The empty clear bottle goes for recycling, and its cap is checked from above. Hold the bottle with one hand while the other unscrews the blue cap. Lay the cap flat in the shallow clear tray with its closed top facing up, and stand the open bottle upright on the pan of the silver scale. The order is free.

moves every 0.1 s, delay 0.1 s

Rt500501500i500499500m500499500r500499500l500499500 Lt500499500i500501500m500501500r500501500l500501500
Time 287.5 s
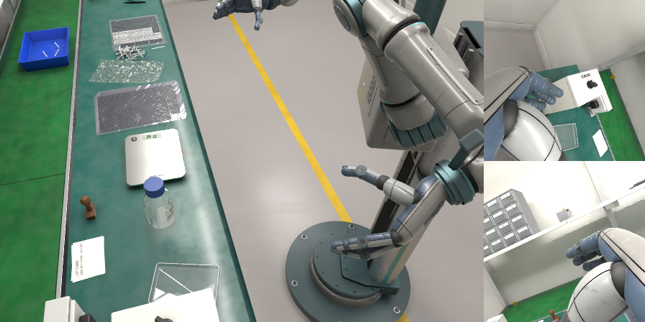C545 R496616497473528408407467517093t515490622i521603619m504605623r487605619l472601598e604629580 L536612333411525538521447582093t515510622i521397619m504395623r487394619l472398598e552571412

R498504496t500504501i500498501 L494500500497502503500t500488500i500511503m500512500r500512500l500508504
R494509489500501499500t500510502i500496502m500497501 L485501501491504506500r500512500
R492511486500502498500t500504500i500499500m500499500 L482501501489505508500t500489500i500508502m500511500r500511500
R494510488499502498500t500497499i500501500l500498501 L483501501490504507500i500506502r500503500l500505502
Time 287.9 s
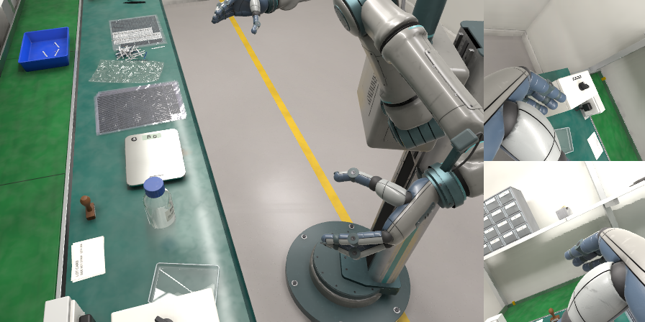C545 R494618494473528408407468518091t515496623i521601620m504603623r487604620l472600598e602627580 L532612333411522540528456585079t515499622i521406622m504406623r487406620l472405602e552571412

R496509490 L486501501491503506500t500496500m500504500r500504500
R496509490500501499500 L486501502491503506500t500497500i500505501m500501500
R495508490500502498500 L486501502492503506500t501487500i500509501m500503500
R493510488499502498500 L483501502490504507500t500497500i500503500m500502500
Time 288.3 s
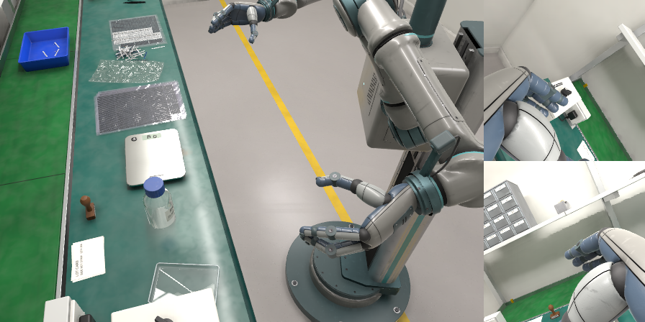C545 R492623489471529409406471520093t515492622i521602620m504603623r487604620l472599599e597624580 L525613334412519542537473589066t515492622i521413623m504410623r488410620l472409603e552571412

R491514483499502498500 L477502503486505510500t500488499i500506500m500505499
R490516480499502498500e476501496 L472502504483505512500t499506500i500495500m500499500
R488519477499503498500e473500495 L468503505481505513500t500506500m500499500
R485524471499504497500e464504491 L459504508476505516500
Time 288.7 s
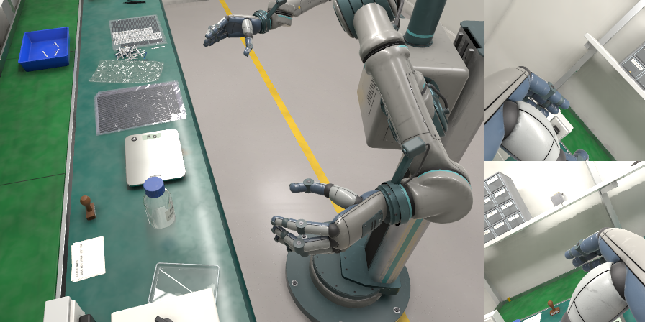C545 R487630480469528409406474523093t515491622i521602620m504603623r487604619l472599599e586624578 L513613336412515545546503589063t515491622i521413623m504412623r488410620l472409603e551571410

R482529464499504496500e456509487 L451506511470505519500
R480531462498504495500e452510480 L447509515468502519500
R481532462498505495500e454510477 L447511518468499518500
R482532463499505496500e456512474 L448513525469496516500
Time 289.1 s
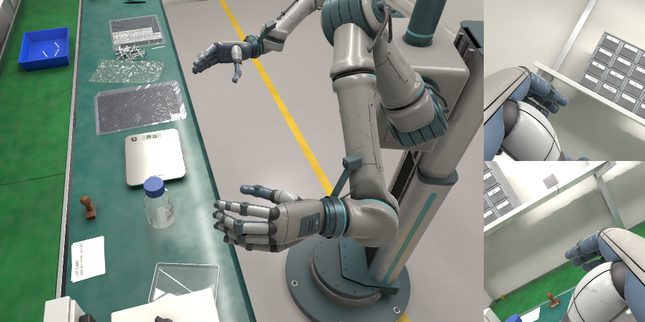C545 R479643464466528410406481530093t515491622i521602620m504603623r487604619l472599599e566629570 L490617342410511543541555573067t515494622i521411623m504411623r488410620l472409603e543577405

R481531463499504496500e459514470 L450516530470492514500e479521512
R481532462499504496500e461514467 L454520537473487509500
R481532462499505496500e464514464 L460523543477483502500
R482531462499505495500e468517462 L470525549482480493500e514491532
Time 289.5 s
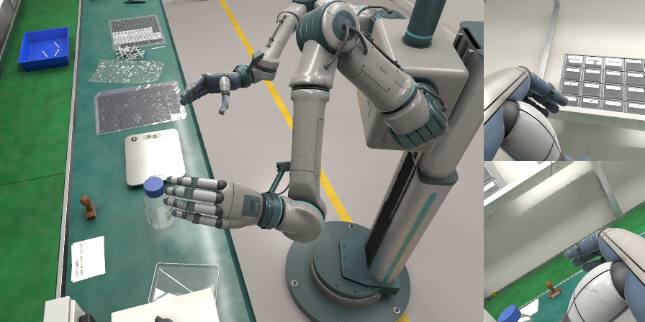C545 R470657447462528412407487536093t515491622i521602620m504603623r487604619l472599599e549635556 L470625357403512521521584549067t515494622i521411623m504411623r488410620l472409603e538584415

R482531463499504495500 L479525552487478486500e532469514
R482531463500504496500 L489525554492478478500e546461506
R482531462500505496500 L495526554496479472500e550464501
R483529466499505496500 L501524550498482468500e546470489
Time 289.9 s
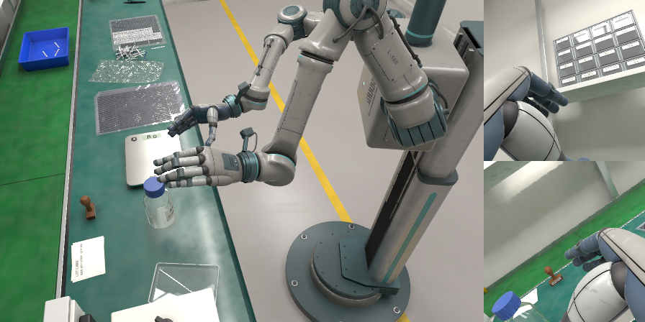C545 R462670430459529414409494541093t515491622i521602620m504603623r487604619l472599599e538643538 L464638378410541484530583547067t515494622i521411623m504411623r488410620l472409603e555570420

R485526471500504496500 L505522546501485467500e536477477
R487522475500503497500 L507520543504487466500e525484473
R488518479500502498500 L508518538505490467500e510492472
R490514484500502498500 L508516533506492470500e501498478
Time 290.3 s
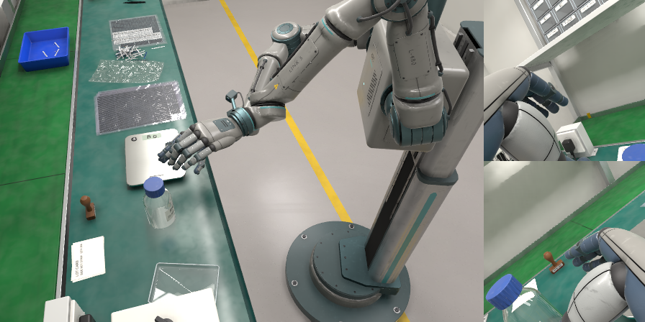C545 R456680418456530415411499545093t515491622i521602620m504603623r487604619l472599599e535649523 L467648396445578472554560559068t515494622i521411623m504411623r488410620l472409603e565563410

R493510489 L507514526506494474500e496501487
R497506495500501499500 L507511519504496480500e494502492
L506508513503497486500e494502493
L503505506502499492500e496502496
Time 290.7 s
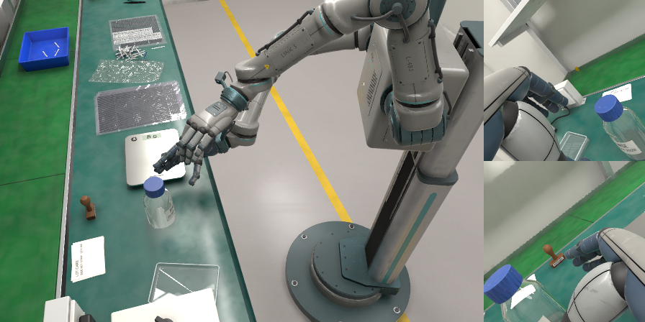C545 R455683415456530416412500547093t515491622i521602620m504603623r487604619l472599599e534650519 L471654406473593475565537567068t515494622i521411623m504411623r488410620l472409603e563564406

hold
hold
hold
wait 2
R498501495 L497495495502505496500
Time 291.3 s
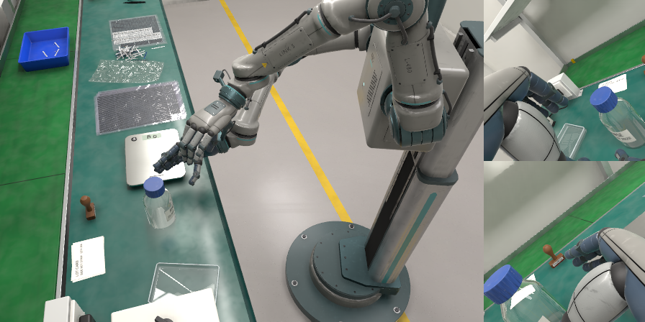C545 R455683415456530416412500547093t515491622i521602620m504603623r487604619l472599599e534650519 L472655406476594476566534567068t515494622i521411623m504411623r488410620l472409603e562564405

R497502489 L494491491505511492500
R495505482 L491488487508515489500
R491507477 L490486485509518488500
R488509473 L490486486508518489500
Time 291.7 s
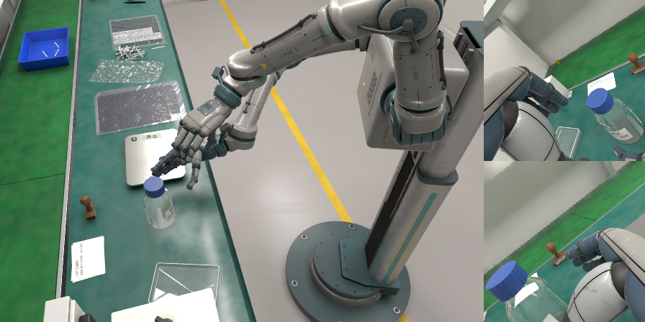C545 R453684410456530416411500547093t515491622i521602620m504603623r487604619l472599599e534651511 L469651403486598488580519557068t515494622i521411623m504411623r488410620l472409603e566565387

R486511472 L491488488507515490500
R486510474 L494492492505511492500
R488508478 L496494495503508495500
R491506483 L498496497502505498500
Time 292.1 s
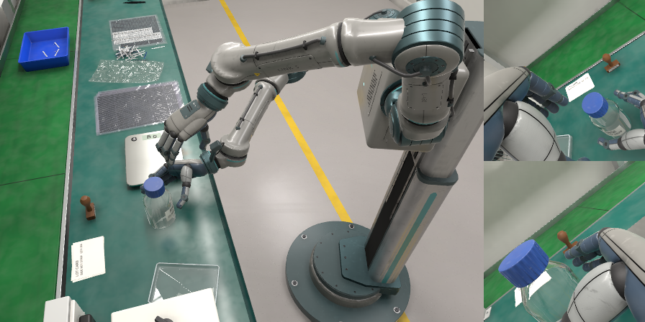C545 R446688398456530416411500546093t515491622i521602620m504603623r487604619l472599599e536654494 L466647398499600499592502539068t515494622i521411623m504411623r488410620l472409603e566570374

R494504489t500506500i500495502m500494500r500494500l500499501 Lt500499500r500502500l500499500
Rt500512500i500489503m500488500r500488500l500495503 L500500500500500500500t500493500i500503500m500502500l501502501
R499501499t500512500i500489503m500488500r500489500 Lt500499500i500501500m500501500l500499500
Rt500512500i500501500m500488500r500489500 Lt500492500i500504501m500502500l500503501
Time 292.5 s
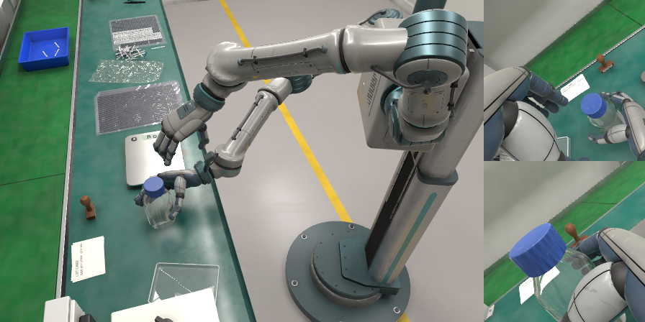C545 R444690394456530416412500547081t515499622i521595621m504595623r488596620l472596601e538654488 L466646398500600500593500537063t515491622i521413623m504412623r488412620l472410604e566571372

R501500499t500511500m500488500r500489500l501494503 Lt500502500i500499500m500501500
Rt500510500m500488500r500489500l501493503
Rm500488500r500489500l500492503 Li500499500
Rt500500501i500499500m500500499r500501500l500497501
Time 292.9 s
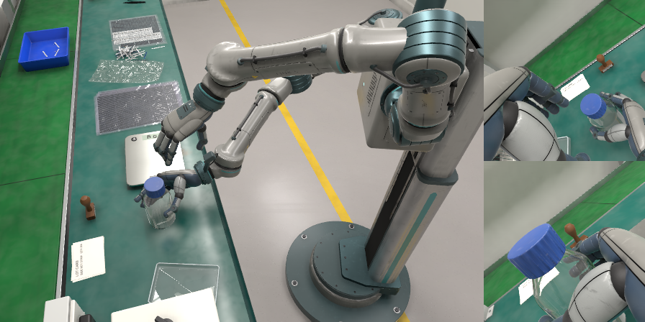C545 R444690394456530416412500547065t515510622i521598621m504584623r488585620l472590604e538654488 L466646398500600500593500537062t515490622i521413623m504413623r488412620l472412605e566571372

Rt501517498i499488502m500497499r500501500
Rt503538490i499477503m500491498
R500499500t505550481i499471501m500484496r501493499
R502495501t504546482i500476500m501482496r501491499
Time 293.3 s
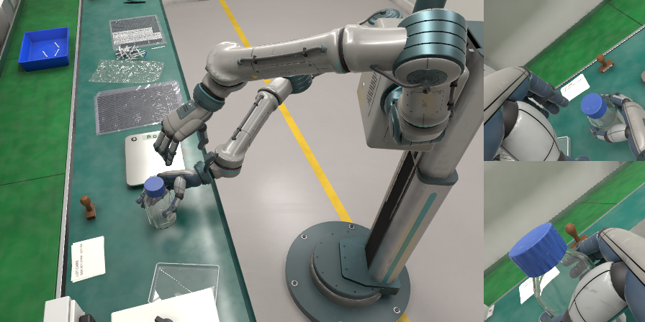C545 R444690393456530416411500547058t515514622i521590623m504583623r487586620l472586605e538654488 L466646398500600500593500537064t515492622i521413623m504413623r488412620l472412605e566571372

R507490503500501500500t505550477i500472499m501479495l500495501
R516490505t505551477i500477500r500491499e494497520
R525493506500501500500i499480500e495499525
R531497508500502500500t505548478i499480499m500487497r500490499l500501500e495499524 L501503502
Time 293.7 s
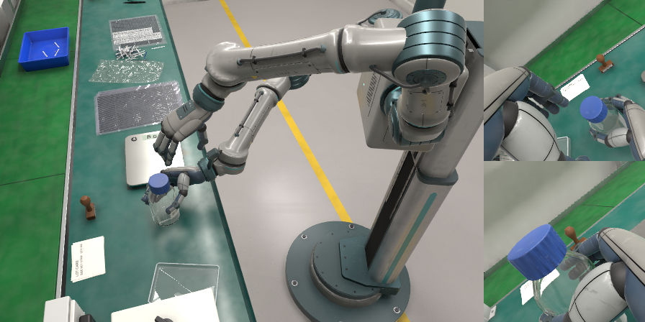C545 R450687395455531416412500548050t515515622i521584623m504575622r488581619l472584606e535653496 L466646398500600500593500537064t515492622i521413623m504413623r488412620l472412605e566571372

R533499508i499478499m500489498e497500524 L500508503
R531503507500501500500 L500512504
R523506506500501500500l501498501 L501513505
R514508503 L501513504
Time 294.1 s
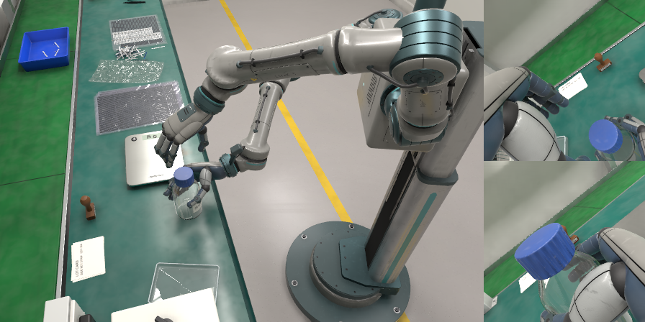C545 R463687399452531418413500550050t516515622i521584623m504576623r487581619l472586605e535654504 L466650399500600500593500537064t515492622i521413623m504413623r488412620l472412605e564571373

R506508501l501496501 L501510503
R502505500 L500506502
hold
hold
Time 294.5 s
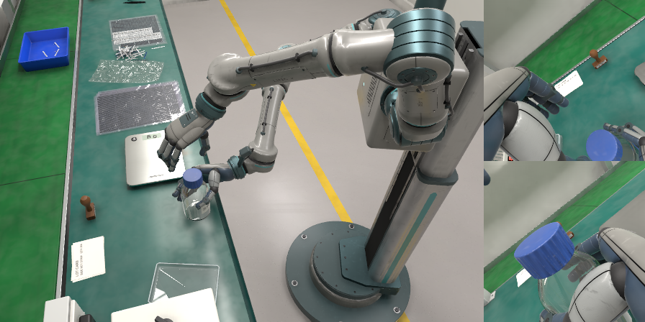C545 R465689399452530418413500550050t516515622i521585623m504576623r487581619l472584606e535654504 L466654400500600500593500537064t515492622i521413623m504413623r488412620l472412605e563571374

R501503500500501499500
hold
hold
L501509501
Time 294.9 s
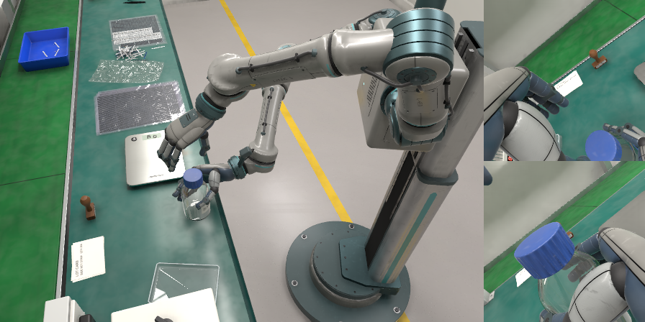C545 R465689399452531418414499550050t517515622i521585623m504576623r487581619l472584606e535654504 L466654400500600500593500537064t515492622i521413623m504413623r488412620l472412605e563571374

Rt502548478 L502519503
L503527504
L503531504e488502509
L502531503
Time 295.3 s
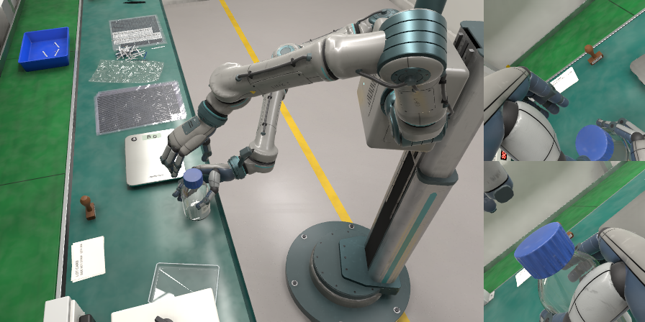C545 R465689399452531418414499550050t516515622i521585623m504576623r487581619l472584606e535654504 L467663402500600500593500537064t515492622i521413623m504413623r488412620l472412605e559572377

L501527502t500493500i500504500m500506500r500505500l500502501
L501522501501500499500t500487500i500510500m500512500r500511500l500507502
L500515501m500512500r500511500l500508502
L500507500500499500500i500509500m500512500r500512500l501510502
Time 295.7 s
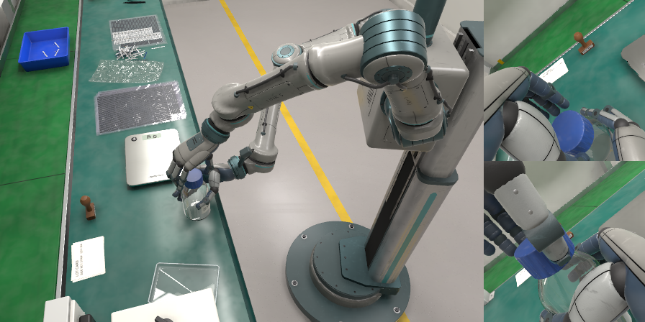C545 R465689399452531418414499550050t516515622i521585623m504576623r487581619l472584606e535654504 L468674402500600500593500537048t515484622i521420623m504421623r488420620l472416606e554575378

Lt500504500i500510500m500512500r500512500l501510501
L500500500500499500500t500509500i500514500m500499500r500513500l500509501
L500501500500499500500t500495498i500508499m500503498r500505500l500508500
R499503500t502548479i499479499r501491500l501497501 L500502500500499500500t502472492i499516496m500509496
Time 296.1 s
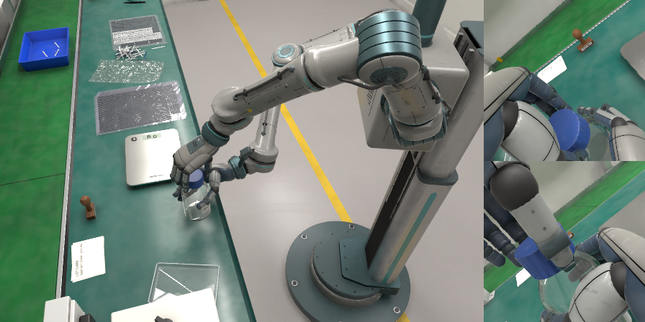C545 R466689399452531418414499550050t516515622i521585623m504576623r487581619l473584606e535654504 L468674402500600500592500538044t515487622i521429624m504427624r488434620l473428608e553575379

L501501500500497500500t505454481i499526491m500515495l500502500
L501501500500491500500t505452478i499531489m501516495
L500501500500483500500t506452476i498535488m501521493r500502500l500502500
L499501499500471499500t506455478i495532489r500504500l500505500
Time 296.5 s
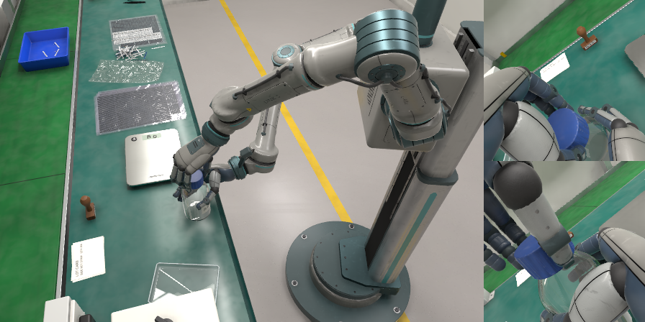C545 R466689399452531418414499550050t516516622i521584623m504576623r488581620l473585606e535654504 L468674402499600500588500547036t514480621i529431623m505427623r488434620l473431608e552574383

L499501498500459499500t509454477m499523492
L500501497500451499500t516451474i496531488m500525491r501510497
L502502496500444499500t524450474i499528489r502513496e476513539
L504502496501440498500t531449473i499524491r502515495e474520537
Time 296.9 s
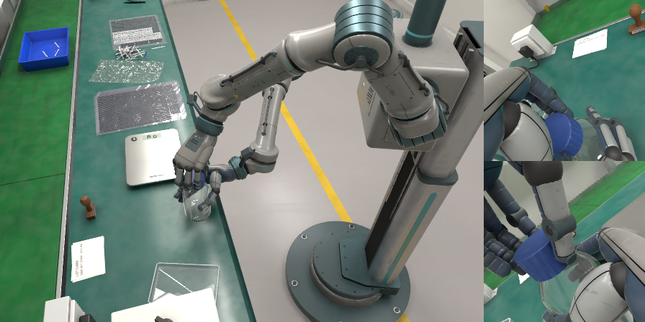C545 R466689398454531417413499548049t513516622i522583623m504577623r488582620l473586605e535654504 L467674402499600500544501590033t494480619i522438622m505427623r487432621l473436608e543577397

L504501498501439498500t529456483i496515494m499518494r501511497
L504501499501440498500t510486499i496505499m499506499r500503499
L502502498501440498500t488500498i498504499m501499500r499493501l500499500
L502502498501442498500t486503498i499504499m501497500r500491501l500497500
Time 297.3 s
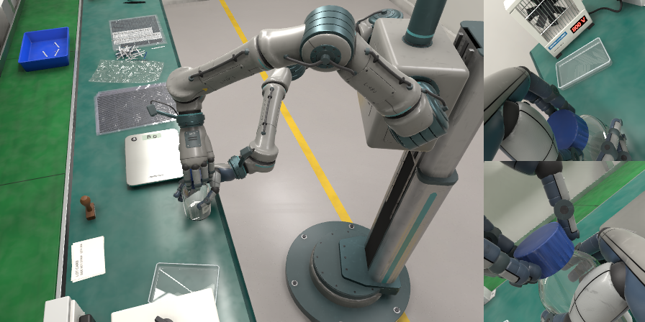C545 R466689399453531418413500550049t515516622i521583623m504577623r488582620l473585606e535654504 L468674401499600500459499591038t508482622i524432623m504426624r487437619l473436608e532589407

L502503500501442498500t489501497
L502502501501443499500t512491501i497498500m499503499r501502499l500497500
L501501501501442499500t520476498i497505499m499507498r500505499l500499500
L501501500501442499500t518461489i497516496m500512496e493517480
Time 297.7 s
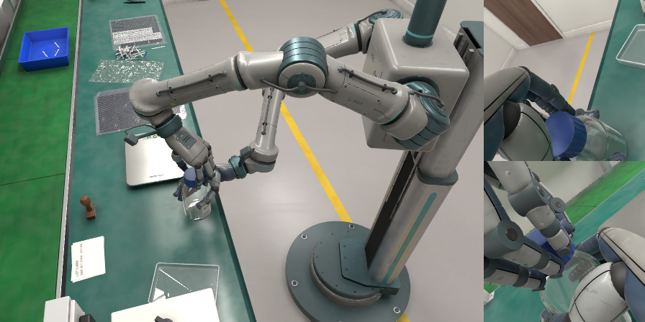C545 R466689399452531418414500551050t516516622i521584623m504577623r488581620l473585606e535654504 L469674402499600500404499527040t502483621i523431623m504425623r487432620l473433608e525603403

L501502500500442500500t513447475i497531490m500517495
L501501500500442500500t509447473i497533488
L500501501501442500500t509451477i499533489e513481470
L499501501502444500500t509457482i499526493m502516495r501502500e520475468
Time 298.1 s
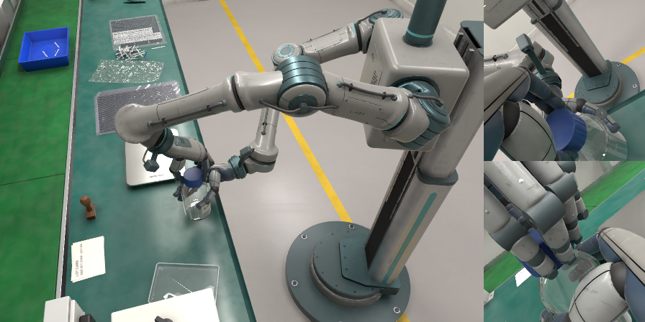C545 R466689399452531418414500551050t516516622i521584623m504577623r488581620l473585606e535654504 L469674402499600499412499453037t504479621i521429623m503425623r487434620l473433608e526602394

L499500501501446500500t509468490i498518496m501512497r501506498e527475457
L498500501501455501500t504487498i502509499m501504499r501503499e527483455
L497500501501469501500t502501500i502500500m499499500r500499500l500499500e522492463
L498500501501489501500t501503500i501497500m499497500r500497500l500497500e510503476
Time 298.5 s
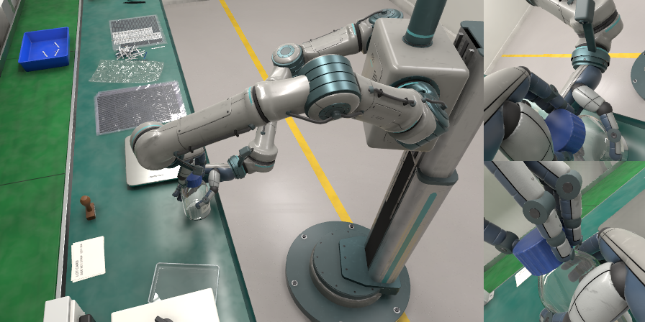C545 R465689399452531418414500551050t517516622i521585623m504577623r488581620l473584606e535654504 L470674402500600499476500403038t500480621i523429623m505424624r487434620l473433608e538592375

Rt500547479m501487497 L498500500501510501500t501504500i501495500m499495500r500495500l500494500e497514488
L499500499500525500500t506514500i499484500m500487499r500486500l500484498e487523497
L499500498499535500500t510514500i498483499m500490499r500485500
L499501497499544500500t510508500i497490499m500495499r500485500l500488498
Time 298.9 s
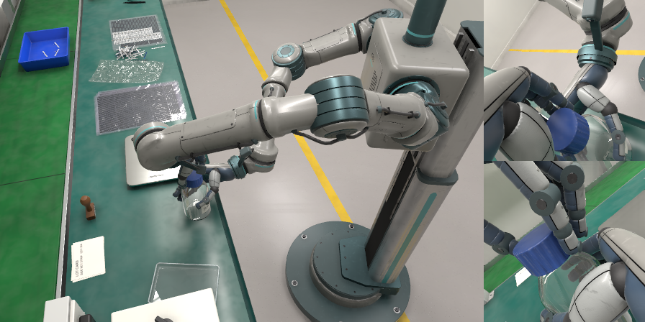C545 R465689399452531418414500551050t516516622i521584623m504577623r488581620l473585606e535654504 L469674402500600500457500410058t505489621i524418624m504415623r487424620l473422607e533600374

L500501498499552500500t507500501i498498500l500493498
L500502499499554499500t504498501
L499502499499554499500
L499501499499556499500
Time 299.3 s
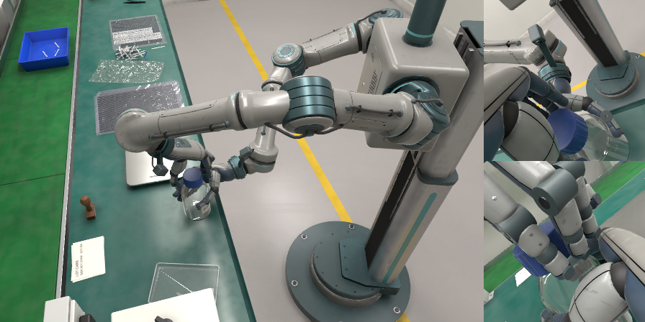C545 R465689399452531418414500551050t516516622i521584623m504577623r488582620l473585606e535654504 L469674402499600500406499465065t514493622i521412623m503412623r487412620l473412605e525606390

L499500500499555500500
L499500500499555500500
L498499500499554500500t501500500e509476514
L498499500499554500500
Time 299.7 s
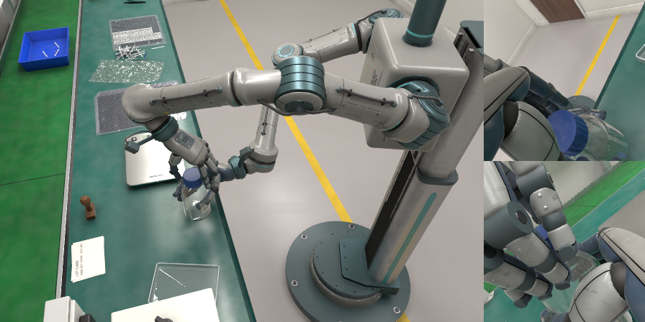C545 R465689399452531418414500551050t516516622i521584623m504577623r488582620l473585606e535654504 L469674401499600501411499546065t514492622i521413623m503412623r487412620l473412605e527599398

L498499501499555500500
L498499501499556501500
L499500501499555501500
Rt500547479i499480499l500497501 L499500501499554501500
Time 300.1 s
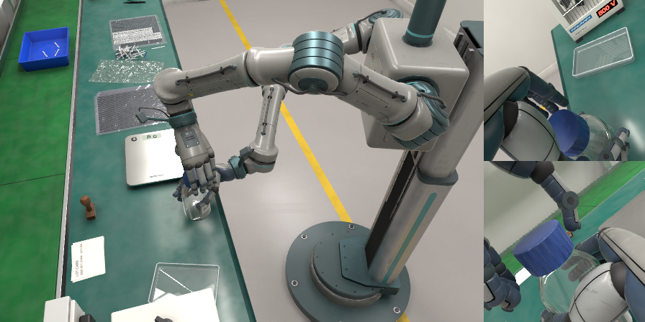C545 R465689399452531418414500551050t516516622i521584623m504577623r488582620l473585606e535654504 L468674401500600501475499597065t515492622i521413623m503412623r487412620l473412605e535587393

L499499502499555500500
L499499502500554500500
L500499502500553501500
L500500501500547501500e525497463
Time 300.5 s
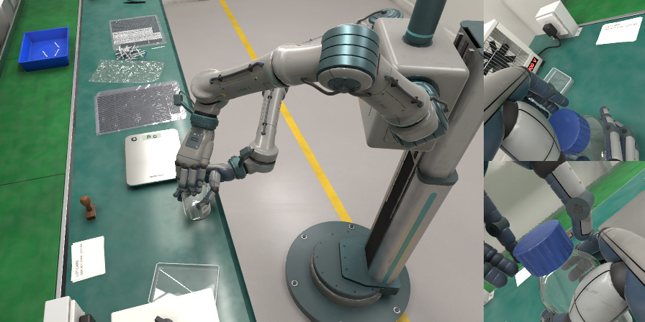C545 R466689399452531418414500551049t516516622i521584623m504577623r488582620l473585606e535654504 L468674402500600500555500583065t515492622i521413623m503412623r487412620l473412605e545581378

L500500500500539501500t500495500i500503500m501505500r501504500l500504501
L500500500500529500500t500488500i500510500m501512500r501511500l500511503
L500500499500520500500i500510500m500512500r500511500
L499500499501510500500t500492500i500510500m500512500r500511500l500509502
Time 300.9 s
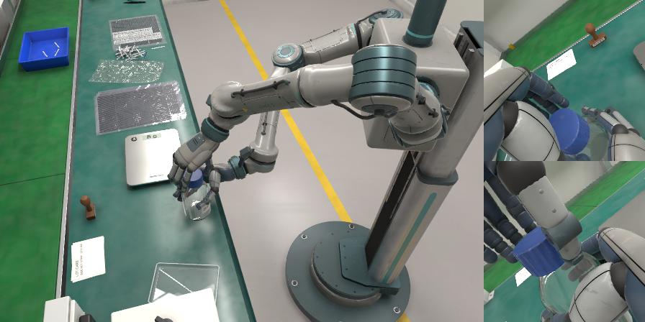C545 R466689399452531418414500551049t515516622i521584623m504577623r488582620l473585606e535654504 L468673403500600500590500543051t515485622i521419623m504420623r488419620l473419606e552583367

Lt500498500i500510500m500505500r500505500
L499500499500499500500t500508500m500499500r500506500l500505500
Lt500497499m500502499r500506500l500505500
L500501500500499500500t502473492i499514497m500509497
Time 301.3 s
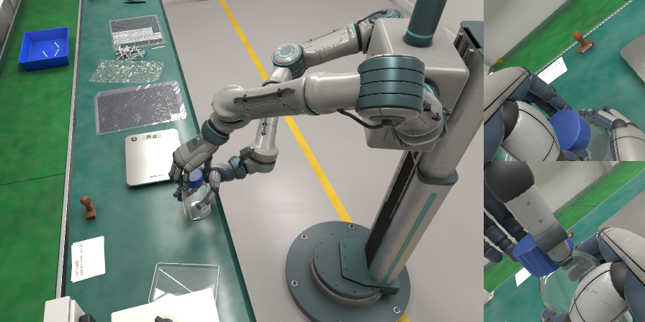C545 R466689399452531418414500551049t515516622i521584623m504577623r488582620l473585606e535654504 L468673402500600500593500538045t515486622i522427623m504425623r488428620l473427608e553583366

L500501500t504455482i499526492m500515495
Lt506453478i498530490m501516495
Lt505456480i498532490m501518495r500501500l500502500
L499500500500498500500t504462484i498528493r500504500l500505500
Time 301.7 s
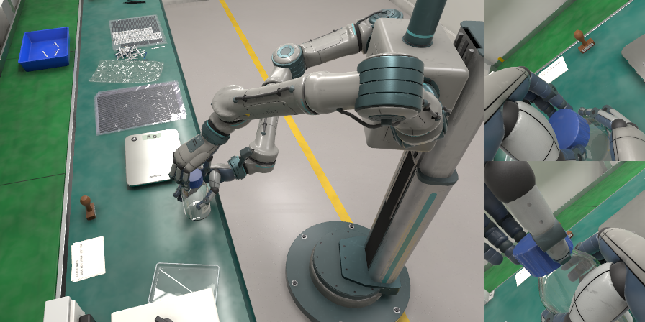C545 R466689399452531418414500551049t515516622i521584623m504577623r488582620l473585605e535654504 L468674403500600500592500539038t516480622i520427623m503427622r488432620l473429608e553583366

Rt500547480m500487497l501497501 L499501499500489500500t502469489i501523495m501515496
L499501499500477500500t501478493i501518496m501512497
L499501498500461499500t501482495i500515497m501510498
L498501498500450499500t502483496i499514498
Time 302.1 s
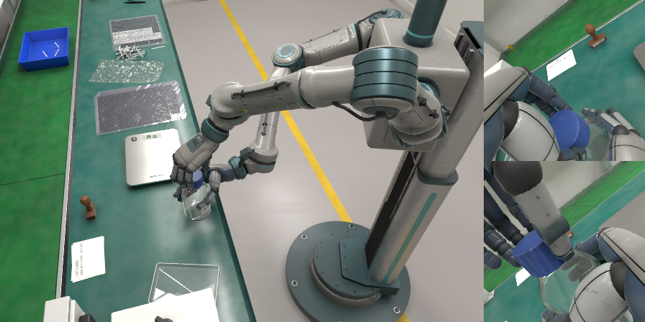C545 R466689399452531418414500550049t514516622i521584623m504577623r488582620l473586605e535654504 L468673402500600500579500561039t515482622i522429623m504427623r488436620l473434608e548581375

L499502499500446499500m500509498
L499502499500444499500t502481496
L500502498500443499500t503479495
L500502498501443499500m501508498
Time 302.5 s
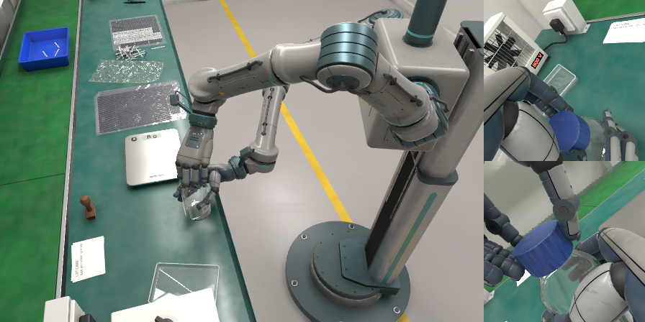C545 R466689399452531418414500551049t514516622i521584623m504577623r488582620l473586605e535654504 L467673401499600500520500598039t514483622i522430623m503428623r488436620l473434608e539583388

L500503498501444499500
L500503498501444499500t503480495
L500503499501445499500t504480496
L500503499501443499500t504481496
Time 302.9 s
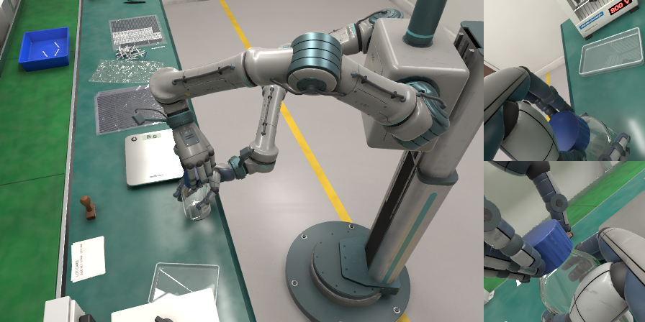C545 R466689399452531418414500551049t515516622i521584623m504577623r488582620l473586605e535654504 L468673401499600500430500572039t514483622i522430624m504428623r488436620l473434608e528597399

L500503499501443499500i498512497
L499503498501444500500
L499503498501446500500
L499502498501445500500e505503467
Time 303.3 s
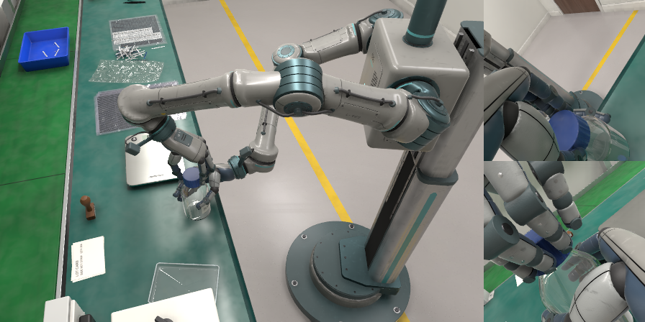C545 R465689399452531418414500551049t515516622i521584623m504577623r488582620l473586605e535654504 L469673402500600500400500495040t515483622i521429623m504428623r488436620l473434608e524607393

L499502498501446501500
L498502499500445501500
Rm501487498r500491499l500497501 L498501499501446501500
L498501499501444501500e534479455
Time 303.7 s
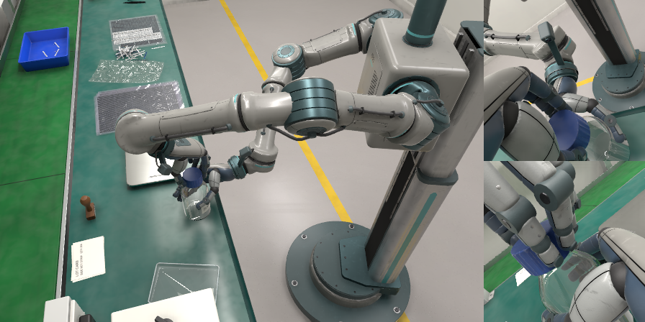C545 R465689399452531418414500550049t515516622i521584623m504577623r488582620l473586605e535654504 L469673402501600499436500423040t515483622i521428623m504428623r488436620l473434608e532602375

L498499499501443502500
L498497500501443502500
L498496499501451501500t501483496
L498496499501464501500e527489482
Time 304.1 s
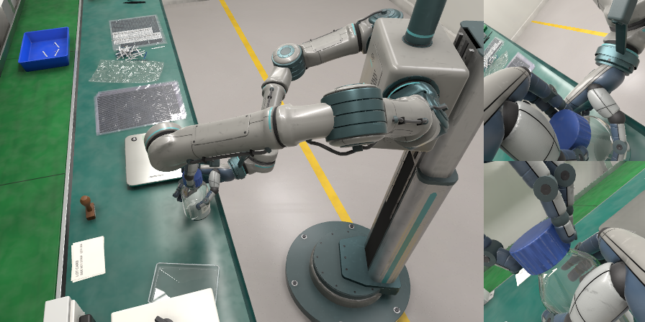C545 R465689399452531418414500551049t514516622i521584623m504577623r487582620l472586605e535654504 L469672403501600500514499401040t517483622i521428623m504428623r488436620l473434608e547592362

L498498499501480502500e517497487
Rt502547481l500497501 L499499499
L499499499500499501500t499483496
hold
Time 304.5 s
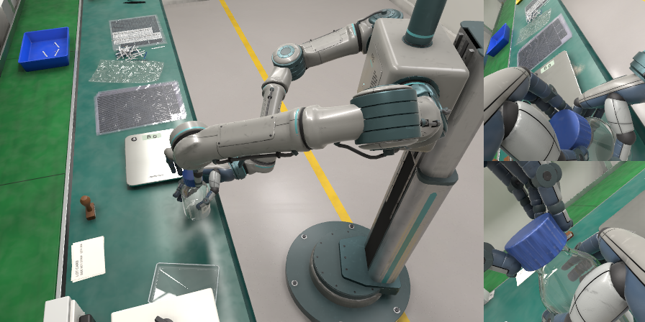C545 R465689399452531418414500551050t514516622i521584623m504577623r487582620l472586605e535654504 L469671403500600501539500408040t517483622i521428623m504428623r488436620l473434608e552591359

hold
L499494499e503501497
L499485498e506501494
L499478492500494501500e512500490
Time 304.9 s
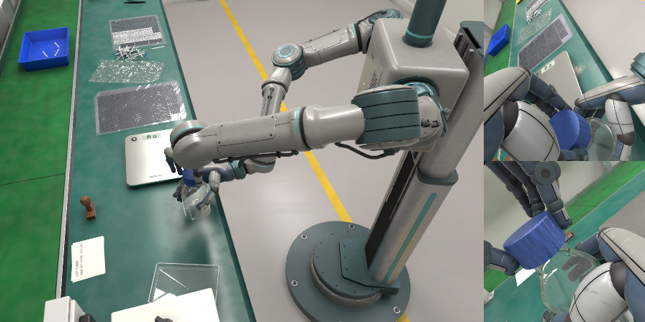C545 R465689399452531418414500551050t514516622i521584623m504577623r487582620l472586605e535654504 L469669403500600500539500408040t516483622i521428623m504428623r488436620l473434608e553591357

R500502501 L499476483500486500500e519499486
R500497501 L498484468500480500500t500487498i500510499m500507498e523506480
R500489501500502500500 L497497453500476500500t500485497i500511498m500508497e525511477
R496478504500503500500 L497511445500473500500t501483496i500512498
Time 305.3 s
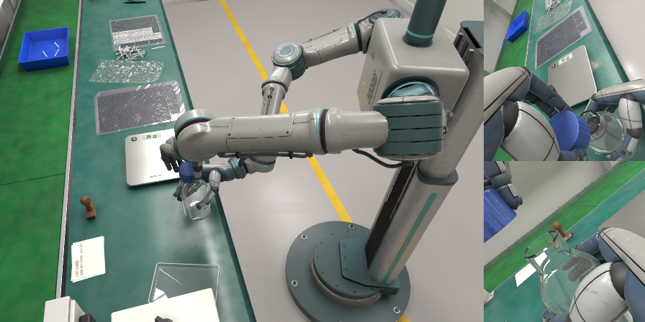C545 R465689399451531418414500551049t514516622i521584623m504577623r487582620l472586605e534653504 L468662392500600500559500420040t515484622i521429623m504428623r488436620l473434608e562594349

R491473511500504500500 L497520445500472500500t501481496
R483479523500505500500 L497525448500472500500m501508498
R475488534500506500500 L497529448500472500500
R471495540500506500500e500499522 L497534452500472500500e498494505
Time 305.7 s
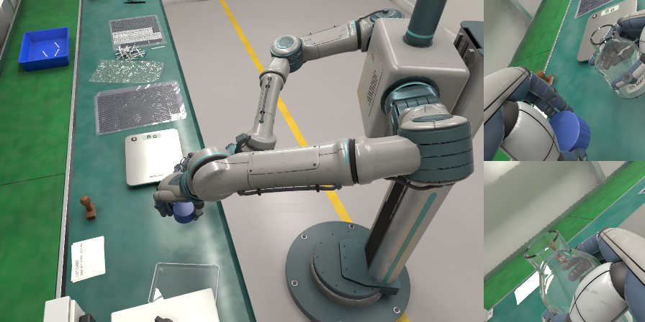C545 R460679407446531422418500557049t514516622i521584623m504577623r487582620l472586605e533647510 L467671368500600501587501451040t515484622i522430623m504429623r488436620l473434608e568595345

R469498542500506500500 L498539456499473500500e489492510
R469500542500507500500 L499540469499477500500
R469500542500507500500t503547481 L499539482499483500500
R470500542500507500500 L500534492499490500500
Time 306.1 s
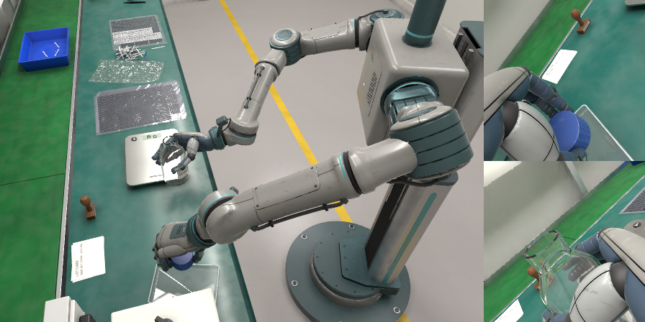C545 R446679425438531428424500565049t514516622i521584623m504577623r487582620l472586605e533647518 L466687352500600501599500487040t514484622i522430623m504428623r488436620l473434608e562594349

R471500540500506500500 L500525498499496500500
R473501537500506500500 L500514500t503482496i499511498
R478502531500505500500 L500505500t502487498i499508499m500507498
R485505522500504500500e502506503
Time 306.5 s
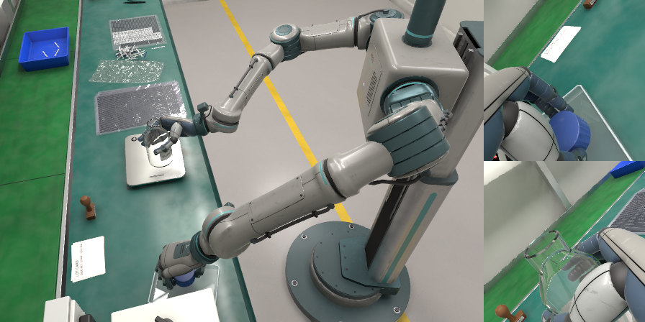C545 R433679442432531433430500571049t514516622i521584623m504577623r487582620l472586605e534647523 L466696351500600500600500493040t515484622i522430623m504429623r488436620l473434608e558596350

R491509513500503500500
R496508506500502500500
R499503502
hold
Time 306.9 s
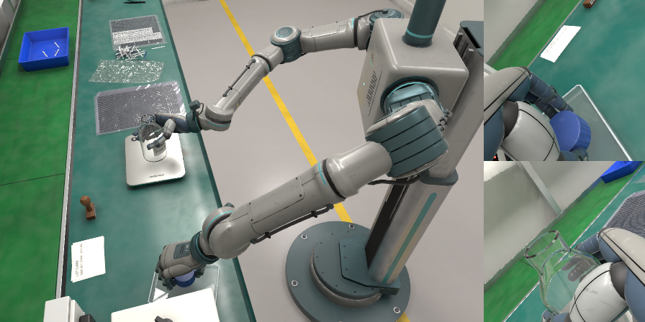C545 R430682447430531436433500574049t514516622i521584623m504577623r487582620l472586605e535649522 L466696351500600500600500493040t515484622i522429623m504429623r488436620l473434608e558596350

hold
R500503500 L503502497
R500506500 L505505494
R501506499 L505508495
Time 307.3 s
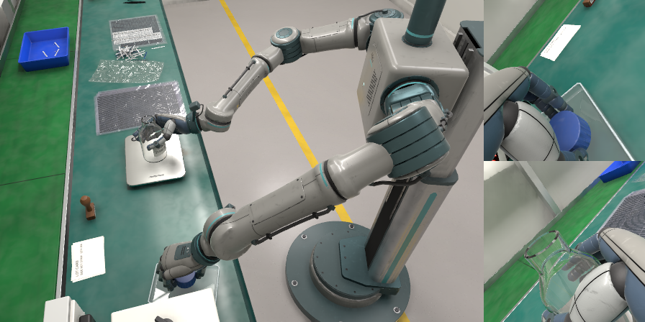C545 R430684447430531436433501574049t514516622i521584623m504577623r487582620l472586605e535650522 L467697349500600500600500492040t515484622i522429623m504429623r488436620l473434608e559596349

R501505499 L503510497
R500505500 L501510499
R500505501 L500508499
L500507500
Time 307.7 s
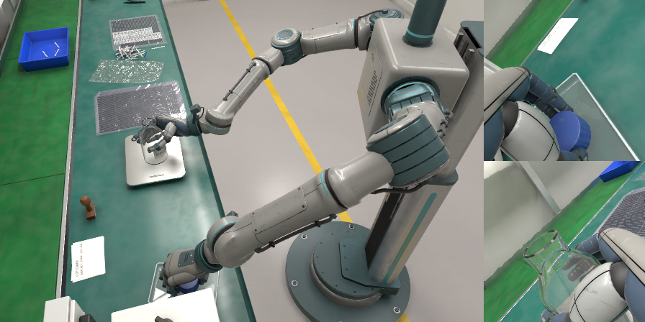C545 R430685447430531436433500574049t515516622i521584623m505577623r487582620l472586605e535650521 L468701348500600500600500492040t515484622i522429623m504429623r488436620l473434608e558599348

L499506500
hold
Lt501485497i499509498
Lt501483497i499510498m501507498
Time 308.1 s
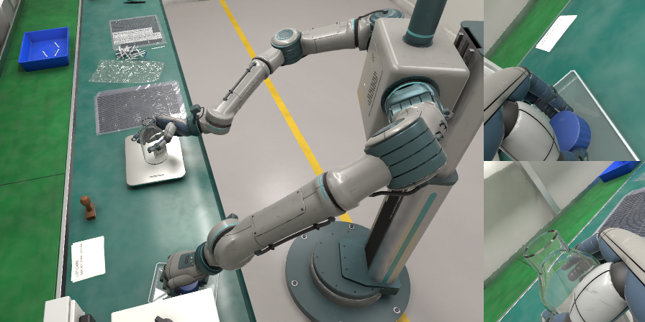C545 R430685447430531436433500574049t515516622i521584623m505577623r487582620l472586605e535650521 L468702348500600500600500492040t515484622i522429623m504429623r488436620l473434608e558599348

Lt501486498i499508499
R499500500500500500500
hold
hold
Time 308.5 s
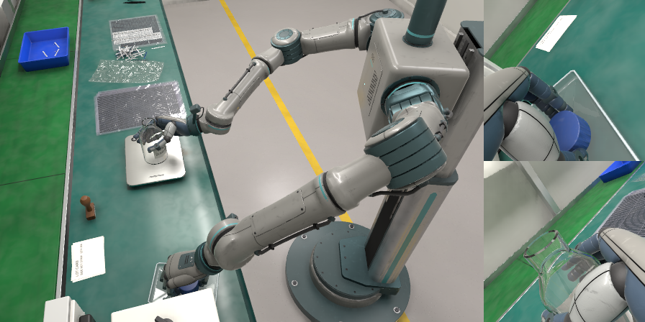C545 R430685447430531436433500574049t515516622i521584623m504577623r487582620l472586605e535650521 L468702348500600500600500492040t515484622i521429623m504429623r488436620l473434608e558599348

hold
R500500500500500500500
hold
hold
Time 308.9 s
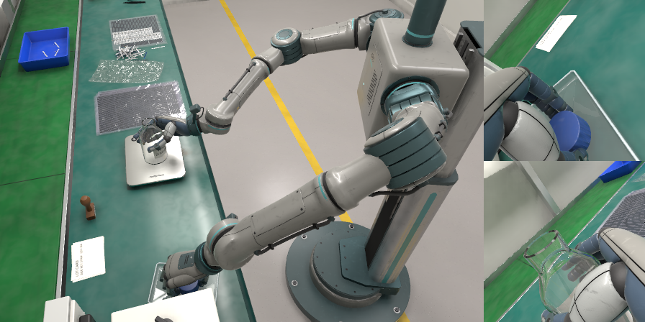C545 R430685447430531436433499574049t515516622i521584623m505577623r487582620l472586605e535650521 L468702348500600500600500492040t515484622i521429623m504429623r488436620l473434608e558599348

hold
Rt503545483i500481500m500487497r501491499 Lt501487498
Rt501523495i500491501m500494499r501496500l500499500 Lt500494499i500504499m500503499
Rt500499500i500499500m500501500r500501500l500501500 Lt500501500i500499500m500499500
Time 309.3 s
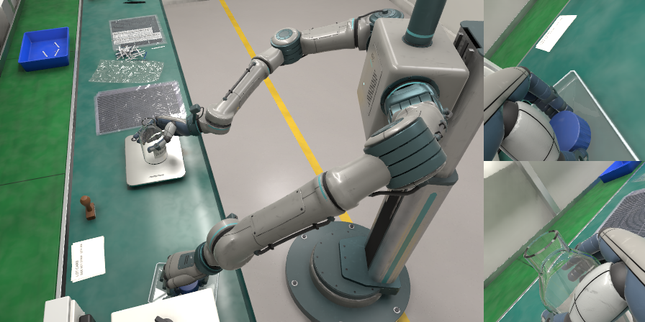C545 R430685447430531436433499574051t515515622i521586623m504577623r488582620l472586605e535650521 L468702348500600500600500492040t515484622i521429623m504429623r488436620l473434608e558599348

Rt500498500i499501500m500503500r500503500l500502499 Lt500502500i500497500m500497500r500497500l500497500
Rt500497500i499501500m500505500r500505500l500504499 Lt500504500i500496500m500496500r500495500l500495500
Rt500491500i499507499m500514500r500511500l500509497 Lt500510500i500484499m500487500r500482500l499482498
Rt501482499i500514497m500519500r500512500l500509496 Lt500508500i500487500m500489500r500483500l500484498
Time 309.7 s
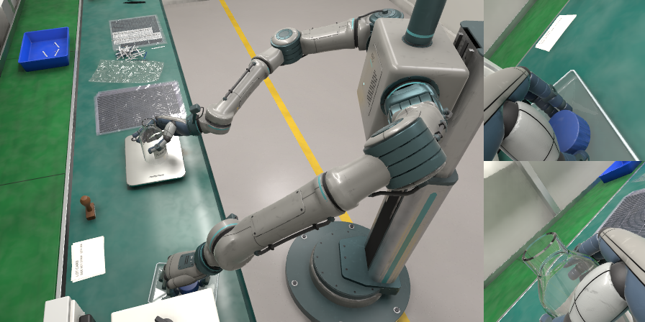C545 R430685447430531436433499574063t514509622i521591622m504584623r488588620l472590604e535650521 L468703348500600500600500492052t515490622i522423623m504423623r488429620l472427607e558600348

Rt501482498i500514496r500510500 Lt500501500i499492500r500486499l500488498
Rt501492499i500506498m500507499r500506500 Lt500496500m500498500l500495499
Rt500501500i500497501 Li500501500
Ri500494502 Li500501500
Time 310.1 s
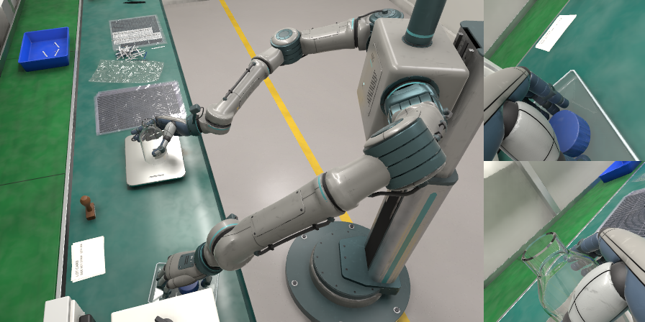C545 R430685447430531436433500574090t515495621i521602620m504598623r488598620l472597601e535650521 L468703348500600500600500492060t515490622i521415623m504415623r488415619l472415605e558600348

hold
Rt500499500i500499500m500502500r500501500l500501499
R504501503t500493500i500506498m500507500r500504500l499505497 L500496501
R510501509499500500500 L501490500
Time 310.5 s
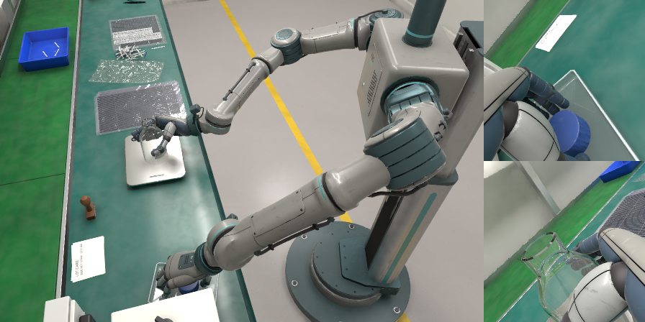C545 R430685447430531436433500574087t515497622i521598621m504599623r487599620l472597601e535650521 L468702348500600500600500492059t515490622i521415623m504415623r488415619l472414605e558600348

R517498517i500504499 L501483500500500501500
R524493523r500503500 L500477500500500502500t500502500i500498500m500498500r500498500l500498499
R529487527r500503500 L498471499500500503500t500514500i500487498m500486500r500488500l500490496
R534483531 L497466498501500504500t500515500i500486497m500485500l500489496
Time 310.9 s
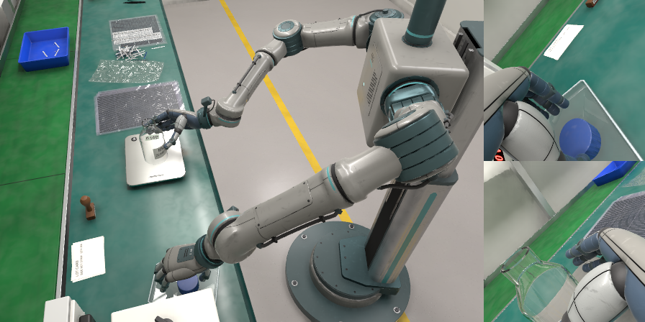C545 R440682457430531436433500574093t515491622i521603619m504605623r487605620l471602598e538647536 L467692348497600500600503493067t515493622i521411623m504411623r487411619l472411604e563595349

R533480530e519489541 L496466498501500505500r500492500l500491496
R529481526 L496470497500500504500r500494500
R523484521 L495476497500500503500l500498499
R516488515 L496484498500500502500
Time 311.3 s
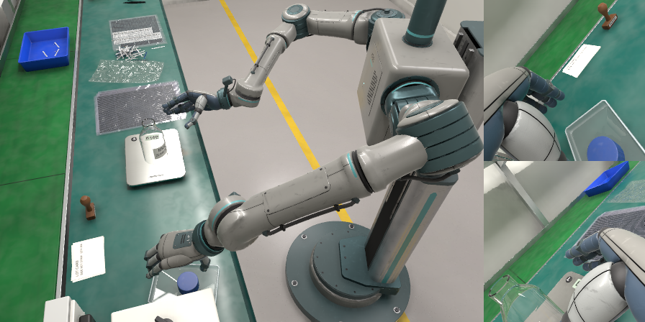C545 R453674469430531436433500574093t515490622i521603619m504605623r487606620l471602598e546642552 L465679347491600501599509493089t515505622i521401620m504400623r487400619l472402601e568591348

R509493508 L497490498
R504498503
hold
R499500500
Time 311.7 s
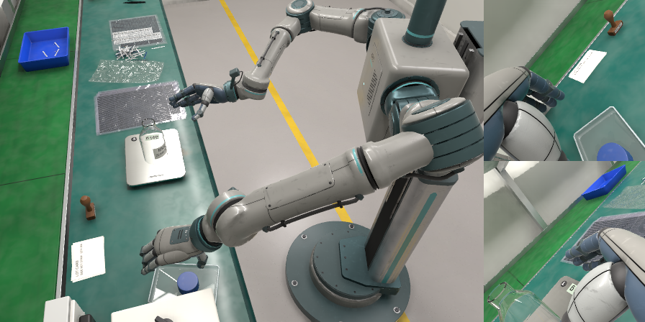C545 R456672471430531436433500574093t515490622i521603619m504605623r487606620l471602598e549641555 L465676347490599501599510493089t515505622i521401620m504400623r487400619l472402600e569591348

hold
hold
hold
hold
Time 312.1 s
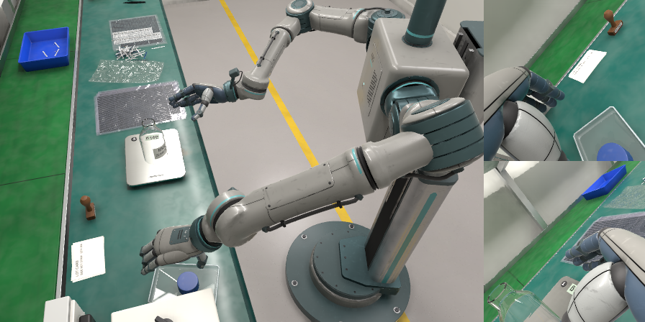C545 R456672471430531436433500574093t515490622i521603619m504605623r487606620l471602598e549641554 L465676347490599501599510493089t515505622i521401620m504400623r487400619l472402600e569591348

hold
hold
hold
hold
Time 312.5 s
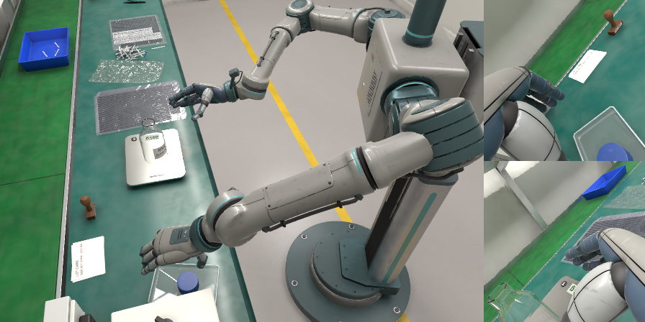C545 R456672471430531436433500574093t515490622i521603619m504605623r487606620l471602598e549641554 L465676347490599501599510493089t515505622i521401620m504400623r487400619l472402600e569591348

done
